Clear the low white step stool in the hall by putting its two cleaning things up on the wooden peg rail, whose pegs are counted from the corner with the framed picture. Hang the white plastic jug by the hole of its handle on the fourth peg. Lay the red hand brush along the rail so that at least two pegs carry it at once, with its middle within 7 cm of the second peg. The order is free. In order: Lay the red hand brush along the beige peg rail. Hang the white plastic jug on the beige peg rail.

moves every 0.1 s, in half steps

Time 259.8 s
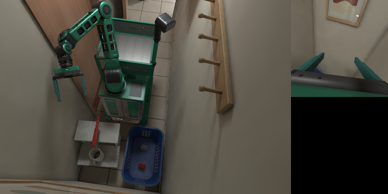C564 R409724353525532409405491471128e438701510

R500498503
R500498503 E492506
E470522
E438544
E403569
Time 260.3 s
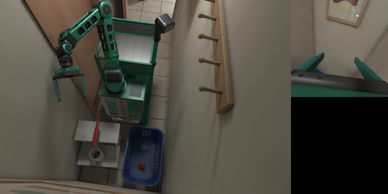C564 R410724353525532409405491471128e438701510

E374589
E354603
E347609
E353605
E371592
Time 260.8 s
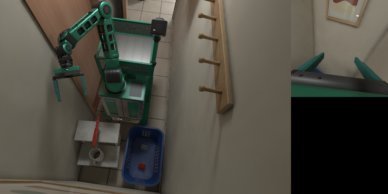C564 R409724353525532409405491471128e438701510

E400571
E436545
hold
hold
hold
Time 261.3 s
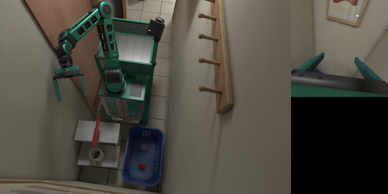C564 R409724353525532409405491471128e438701510

hold
hold
hold
E501499
E510489
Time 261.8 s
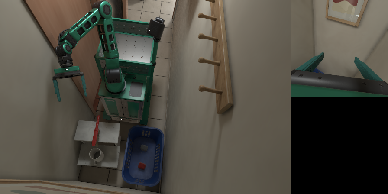C564 R409724353525532409405491471128e438701510

E528466
E555434
E582401
E605373
E623352
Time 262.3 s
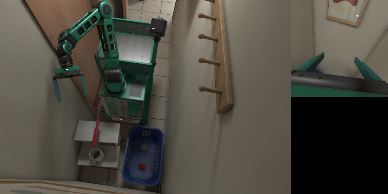C564 R409724353525532409405491471128e438701510

E631341
E632341
E621354
E604375
E578405
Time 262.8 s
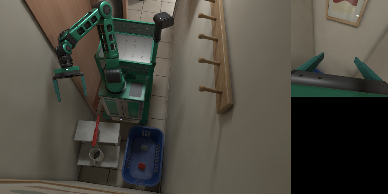C564 R409724353525532409405491471128e438701510

E548442
hold
hold
hold
hold
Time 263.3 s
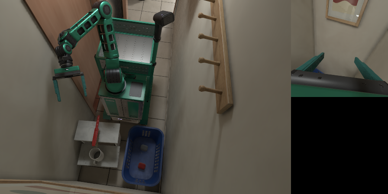C564 R409724353525532409405491471128e438701510

hold
hold
R506518485503498502500
R514540463509494509494
R524570436514490512500
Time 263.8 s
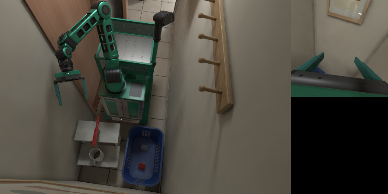C564 R411730348526537411406489468128e437698506

R529584425516488516491
R534602411518486520500
R533604416518486523496
R528608419519484526500
R528612422517482527496
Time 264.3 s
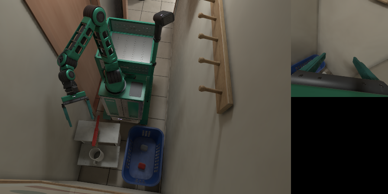C564 R419756326528556422414478453111e434683476

R525610430516478529500
R523602440514478529497
R518598447511478530500
R515596454511476530500
R511602457510474531497
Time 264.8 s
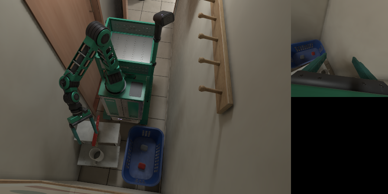C564 R423784310526571435434464434105e445676434

R508608461509472536500
R506620465507466542497
R503618472506462543500
R497612480504462542500
R495606489501460543500
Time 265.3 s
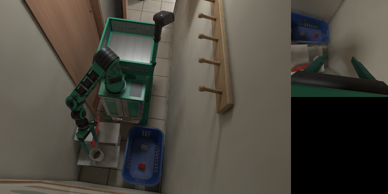C564 R424813302517582446474451417102e459684398

R492600497500460542497
R489598502500460542500e536568383
R484592508500460542500e535570392
R485588514498458540500e529570400
R483584517497460539500e520572406
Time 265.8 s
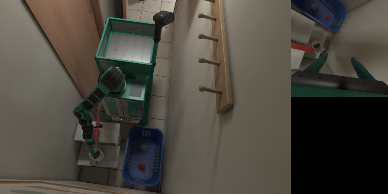C564 R421836303507586449519449416099e466697376

R482580522497460539500e515574410
R480578525497458539497e508578413
R480576528496456537500e498580413
R480574532494456535500e487584415
R477570535494456535500
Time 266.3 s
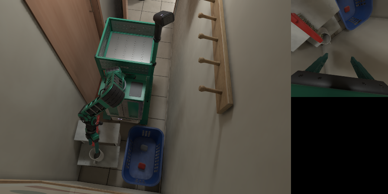C564 R416857309498585447564460434096e466712359

R475570539493456537500
R475568541493456537500
R474568543494454535500
R474564543494454533500
R477558543494458530500e388598450
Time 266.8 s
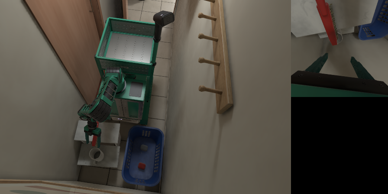C564 R409877320494580440595485471096e447730343

R480550542493462527500
R486540534495468521500
R486530527496476517500
R492520519496484512500
R496508512498492506500
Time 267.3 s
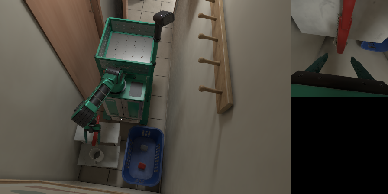C564 R406885326495577436600500492096e420746340

hold
hold
hold
hold
R501498506
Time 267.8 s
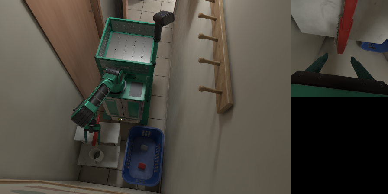C564 R406885326495577436600500493096e419747340

R501498508
hold
hold
R501502508
R501520516e491528491
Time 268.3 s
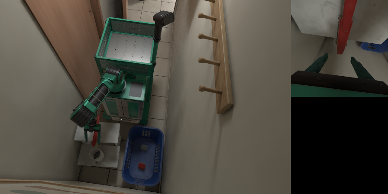C564 R406886327495577436600500493096e418747341

R503540524500498500500e459546495
R500552527e441562500
R503554527e437562506
R502546521e457554501
R502534518500500500460
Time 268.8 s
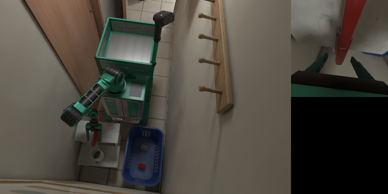C564 R406898331495577436600500493096e399759344

R504518512501500498460
R501508508501500498460
hold
hold
R503498507499500502460
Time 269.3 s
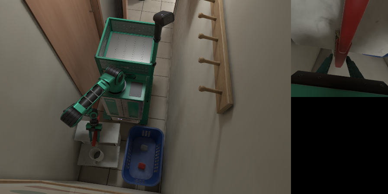C564 R406900332496577436600500493042e398762344

R503498507497500500460
R501498506498500499465
R501500506
hold
hold
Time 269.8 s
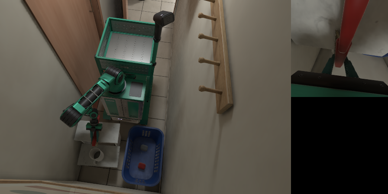C564 R406900332496577436600500493036e397762345

R500500507500500500500
hold
hold
R496478495
R493454483
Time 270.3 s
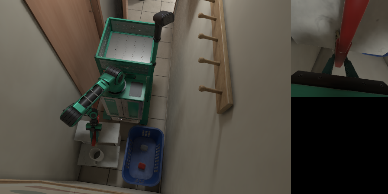C564 R406897331496577436600500493036e398761345

R490424469
R492408460e627386490
R496400453
R502404452
R505412455
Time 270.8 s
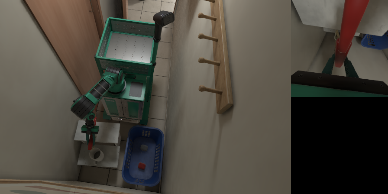C564 R405875319496577436600500493036e423731348

R505430462
R505446472
R504460481
R501478491
hold
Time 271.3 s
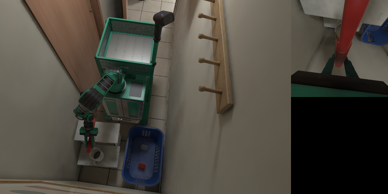C564 R406865312496577436600500493036e436717355

hold
hold
R515476496500500497500e537498497
R533448489501502496500e563470518
R555416478500504493500
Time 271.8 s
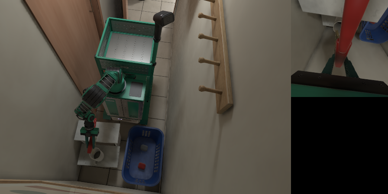C564 R410858311497577436600498492036e441713357

R567398472499508492500
R574386469500508490500
R578380470500508490500
R578376470498506489500
R580380471498506489500
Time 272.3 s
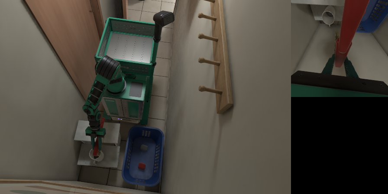C564 R428833303499576435599489487036e460689388

R577378474499506487500
R578380477499506487500
R577376478499506487500
R577378478498506486500
R579374482498504486500
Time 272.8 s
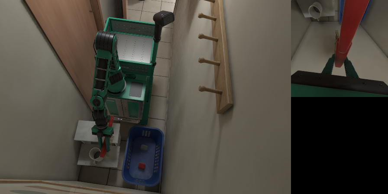C564 R449799296505575435595477481036e457678420

R576376486498504486500
R578372487498504486500
R576374490497504483500
R575374495497502483500
R574372499497502483500
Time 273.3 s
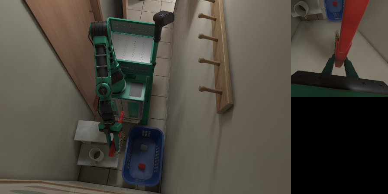C564 R466771293512573433591465478036e448676438

R576372500497502483500
R574374503496502482500e496500495
R571374507497502480500
R573368511495500479500
R570370515497500480500
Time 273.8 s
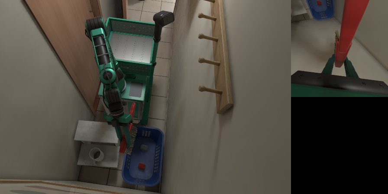C564 R487735294524568431583449478036e441676444

R569370520495500479500
R569372524495500479500
R566370528493498478500
R564368534495498477500
R564368538495496477500
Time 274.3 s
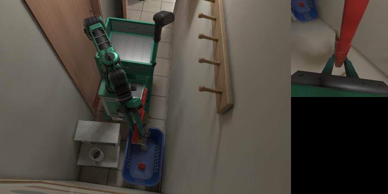C564 R502705300535561429573435480036e439677448

R563368542493496475500e500500483
R561370546493496475500
R558368549493496475500
R557370551493496475500
R557370551491496474500
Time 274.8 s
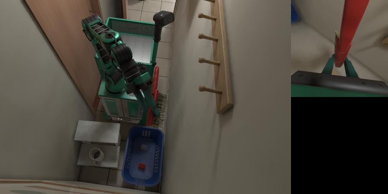C564 R517672311549548427558420486036e436677448

R557372551493496475500
R558370549493496475500
R559368552493496475500
R556370552491496474500
R559370555491496474500
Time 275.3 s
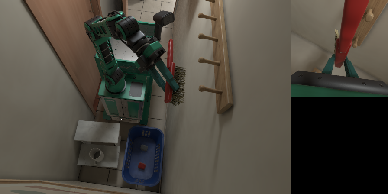C564 R533636324561531427538408493036e441676445

R567378550493496475500
R578392546493496478500
R587424530494498484500
R584450520495498489500
R572476509
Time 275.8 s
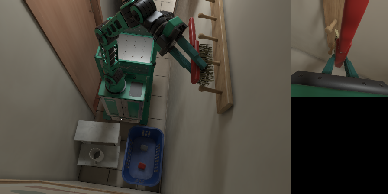C564 R550616330566520428525403496036e456676436

R551488507497500498500
R529498508
hold
hold
R504498512
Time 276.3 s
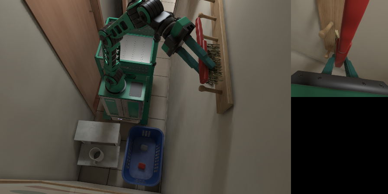C564 R557615330567519428525403497036e462676433

hold
R507500510
R519508504498502499500
R534520497500504497500
R541528497
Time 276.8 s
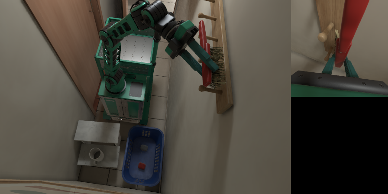C564 R561618328566518427524403497036e463677433

R536532498
R523528502500502500500
R513522502
R508512506
R504508505500500500528
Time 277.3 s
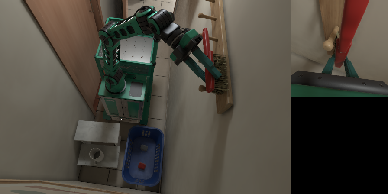C564 R565624327565518426524403497036e462676434

R504502508
R503500507
hold
R503500507
hold
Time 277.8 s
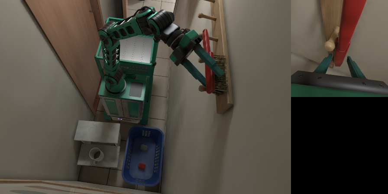C564 R565625327565519427524403497064e461676434

hold
hold
hold
R489494522
R475488539
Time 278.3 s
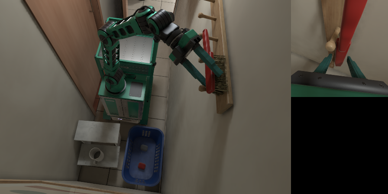C564 R563625329565519427524403497064e460676435

R455482559
R446486565
R434486566e434500520
R431492556500502500500
R439498545
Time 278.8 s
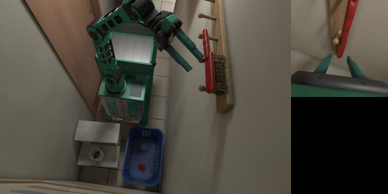C564 R548622343565518426523403497064e445676442

R443500535
R458502524
R472502519
R485500511
R495498507
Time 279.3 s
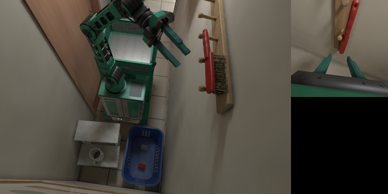C564 R539623347565518426523403497064e435677447

hold
hold
hold
hold
R503496507
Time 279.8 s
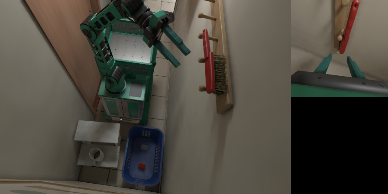C564 R539623346565518426523403497064e435677447

R503494507
hold
R501496506
hold
hold
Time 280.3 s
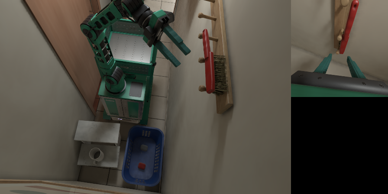C564 R539623347565518426523403497064e436677447

R497522493501502506500
R493552478505506511503
R487588459508510516500
R483612448511512523500
R476626444514512525500
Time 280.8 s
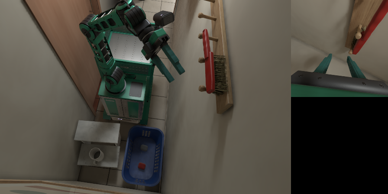C564 R536643337557531423535407489066e434677448

R476630444514512525505
R471634440514514525500e514496480
R472632443513514526500e522496476
R469634444516514526500
R467628450514514525503
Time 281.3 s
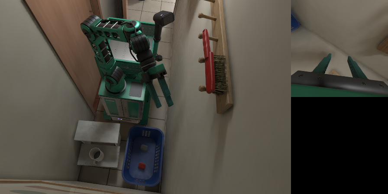C564 R529674323541549423551418475069e436677446

R463630449514514525500
R460630449515512523500
R456628451515512523500
R450632452515514523503
R446628459514514522500
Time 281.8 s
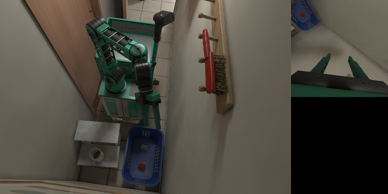C564 R517711308518566427563436457075e444676442

R439624462515512520500
R436624466516512519500
R432622468514512518503
R431622473514510518500
R425624474514510518500
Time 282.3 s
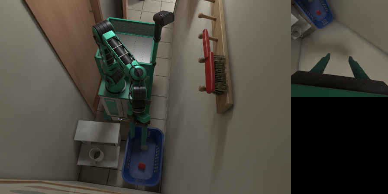C564 R501741299501576435567451445078e452676436

R426620477514510518500
R424620483516510516503
R422616486514510515500
R420618488514510515500e570516432
R420616492512508514500
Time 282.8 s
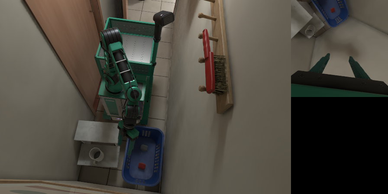C564 R479775293483583447568471432081e463677426

R420618495514508512503
R415616499514508512500
R420616499514508512500
R419616504512506511500
R420618505512504511500e561548394
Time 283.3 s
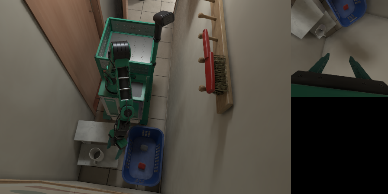C564 R458806293471586458566486426084e475682410

R421616508510504510500e556554390
R424618510511504508500e549562383
R422620513510504507500
R426622514508502506500
R431624515508500503500
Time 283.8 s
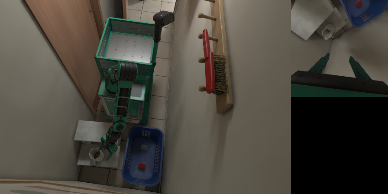C564 R438838295464587467564497423084e484695387

R437622516506500502500
R440626519506500502500e511600378
R446628521e507608380
R448630522503498500500e497614383
R455630522
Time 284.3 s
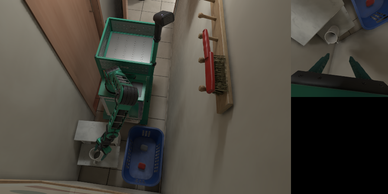C564 R423872299464588470565501424084e486715361

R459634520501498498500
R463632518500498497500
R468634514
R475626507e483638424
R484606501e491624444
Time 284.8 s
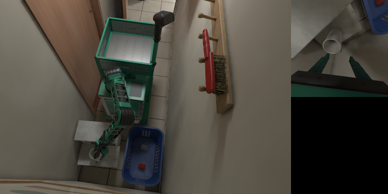C564 R415905302465589470565500424084e481745340

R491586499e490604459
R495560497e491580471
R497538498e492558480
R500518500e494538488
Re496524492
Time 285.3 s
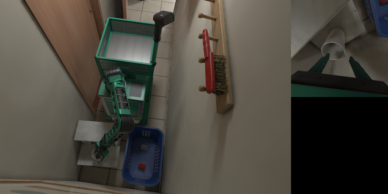C564 R414918302465589470565500424084e481760334

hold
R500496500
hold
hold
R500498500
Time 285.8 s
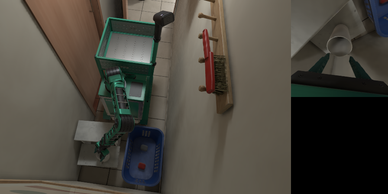C564 R414918301465589470565500424084e481760334

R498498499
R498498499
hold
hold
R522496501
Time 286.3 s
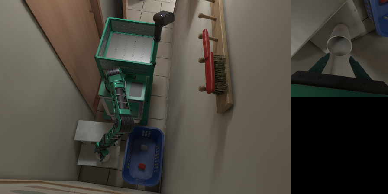C564 R414918301465589470565500424084e480760334

R544494500501498498500
R567494499e543510511
R566500498500498500500e547518509
R548524495
R514550490
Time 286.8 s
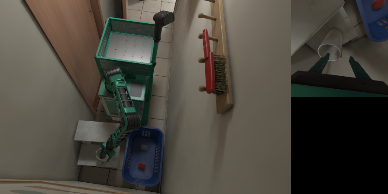C564 R427919300466589470567500425084e490760337

R494560491
R490552490
R489536492
R492522494500500500460
R497510498500500500460
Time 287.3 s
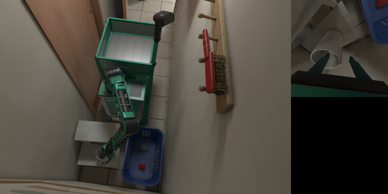C564 R425931297466589470566500425084e488772334

R498502499500500500460
hold
R499498502
R500498503500500500460
R500498503500500500460
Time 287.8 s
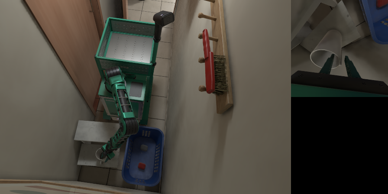C564 R425932297466589470566500425044e487772333

R502498501500500500460
R500498500498500499460
R500498500498500499473
hold
hold
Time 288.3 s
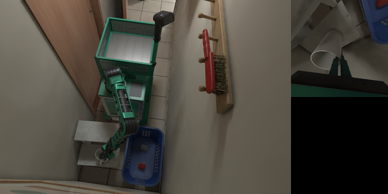C564 R425932297466589470566500425009e487772333

hold
hold
hold
R500474503
R502446501e505472506
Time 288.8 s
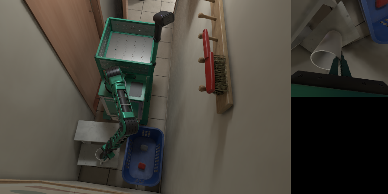C564 R425929297467589470566499425009e487771334

R506414499499500502500e508444516
R514404500e508430520
R522392501e507418527
R527398500e510424531
R527410500e511438530
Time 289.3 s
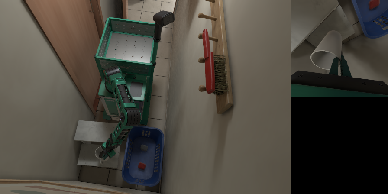C564 R430905297466589469566499425008e490749341

R526424499
R520444500
R514460500
R507476500
hold
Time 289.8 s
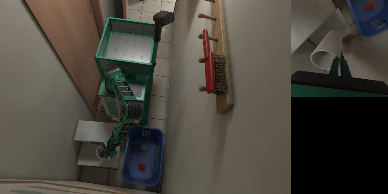C564 R434894297466589470566500425008e492736348

hold
hold
hold
R527490493504496491500
R557480482510492480500
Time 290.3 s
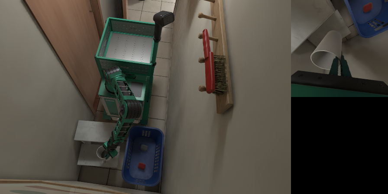C564 R437893296470591471568498426008e491735348

R590468471513486465500
R615460466515482454500e427470495
R625448466516478450500e423478492
R631440468517476448500e420490485
R625432473515476447500e416502480
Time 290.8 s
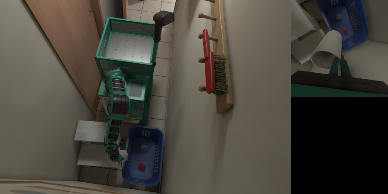C564 R466882287513598483575480437009e475724350

R626422479517476446500e415514474
R620414490514474446500
R617406495511474447500
R612394501509474445500
R606386509508472447500
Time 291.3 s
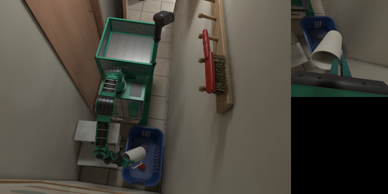C564 R496859285556583502572452449009e455723348

R599376519508472447500
R592372526505474447500e432554468
R582366534504474449500
R576362542502474452500e431552476
R566362545501476454500e412550482
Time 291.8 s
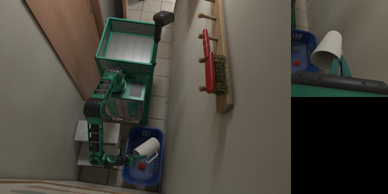C564 R516830291581556519559429461008e440727346

R558356549498476454500e404552486
R549358552499478457500e404552490
R543356557496480460500e413552492
R535358562495480462500e429548493
R531360564494482464500e441546493
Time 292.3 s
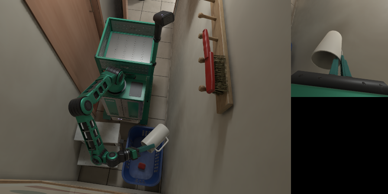C564 R529791306590524536534410474008e420730349

R528358567494482464500e446544493
R521362567493484465500e453542494
R516362570492484467500e460538494
R512364573492484470500e466534493
R511364574491486471500e470532494
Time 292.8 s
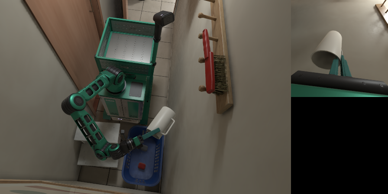C564 R533757323588503548511402485008e409731353

R508366575489486470500e473532493
R505366575489488470500e483526493
R505370572490488473500e489528487
R505366575490486473500e493532483
R504364577491486471500
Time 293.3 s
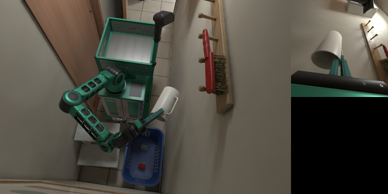C564 R535723342580488559489401495008e404730356

R503366576491488471500
R503370576490488473500e516520477
R503368576490488473500e519530470
R503368576491486471500
R503370576491488471500
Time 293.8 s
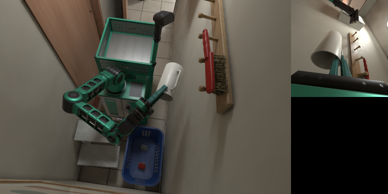C564 R536690360569477569466406502008e408728355

R504370574491488471500
R501370574491488471500
R503370576490486473500
R503368578490488473500
R505372575491488471500
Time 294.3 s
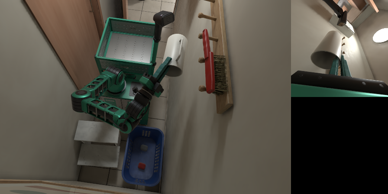C564 R537657379555471578445417507008e423721354

R513384578493488475500
R528396581493490478500
R539424579496494485500
R548450571500496490500
R543472553
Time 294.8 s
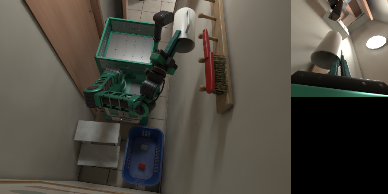C564 R545637397544468583434425506008e442713357

R532486535501500498500
R516494519
R507498510
hold
hold
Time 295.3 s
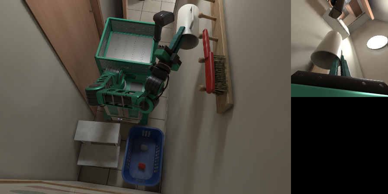C564 R548636400545468583434425507008e444711359

hold
hold
R499498504
R498500506
hold
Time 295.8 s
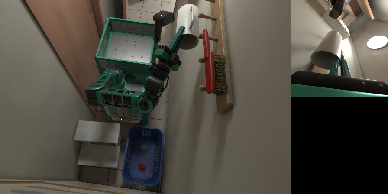C564 R548637400545468583434425507008e444711359

R499498504501500498500
hold
hold
R515498503
R529498501
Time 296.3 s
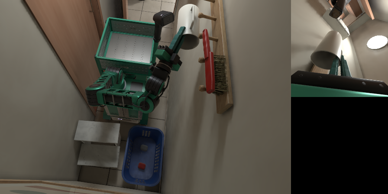C564 R550637400545467583433426507008e445711359

R537500499
R533500499
R530500499503500500500
R530500499
R527502500
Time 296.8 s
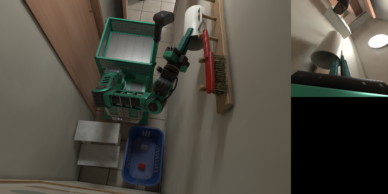C564 R558637399544467583433426506008e453712357

R527504500
R526506501
R522506501
R513504502
hold
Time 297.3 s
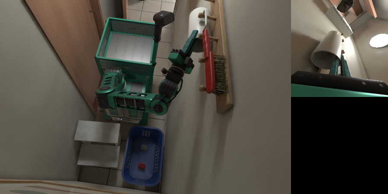C564 R563639399544467583433426506008e458713357

hold
hold
R499498504500500500532
hold
hold
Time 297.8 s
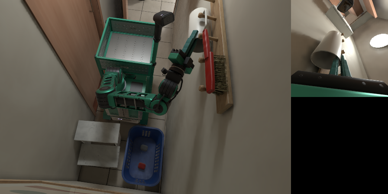C564 R563639399545467583434426506008e458713357

hold
hold
hold
hold
hold
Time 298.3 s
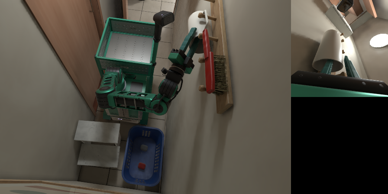C564 R563639399544467583433426506040e458713357

R493504493
R483510473
R470518452500500500503
R463524442
R452526439498500499516
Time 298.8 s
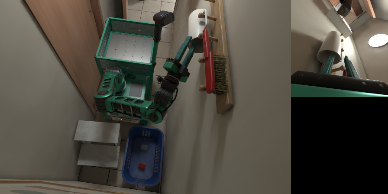C564 R557643388545467583433426506040e455717353

R440526440
R432524444500498500530
R433522452e472570453
R442516464500498500506e479566458
R453512474498500499500
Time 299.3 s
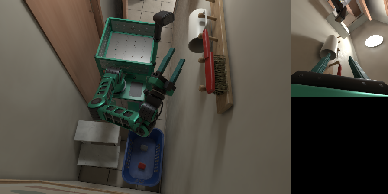C564 R542649374544466583433426506076e446727345

R472506487
R487502498
hold
hold
hold
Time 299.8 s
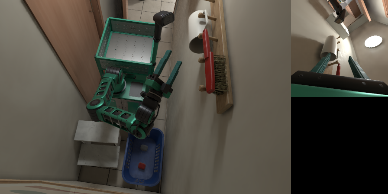C564 R539650373544467583433426506076e444729344

R499498504
hold
hold
hold
hold
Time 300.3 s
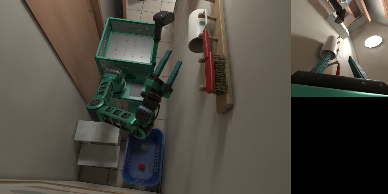C564 R539650373544467583433426506076e445729344

hold
hold
hold
hold
hold
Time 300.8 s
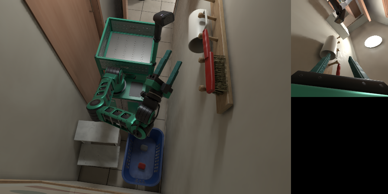C564 R539650373544467583433426506076e445729344

hold
hold
hold
hold
hold
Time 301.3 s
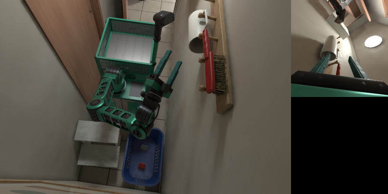C564 R539650373544467583433426506076e445729344

done
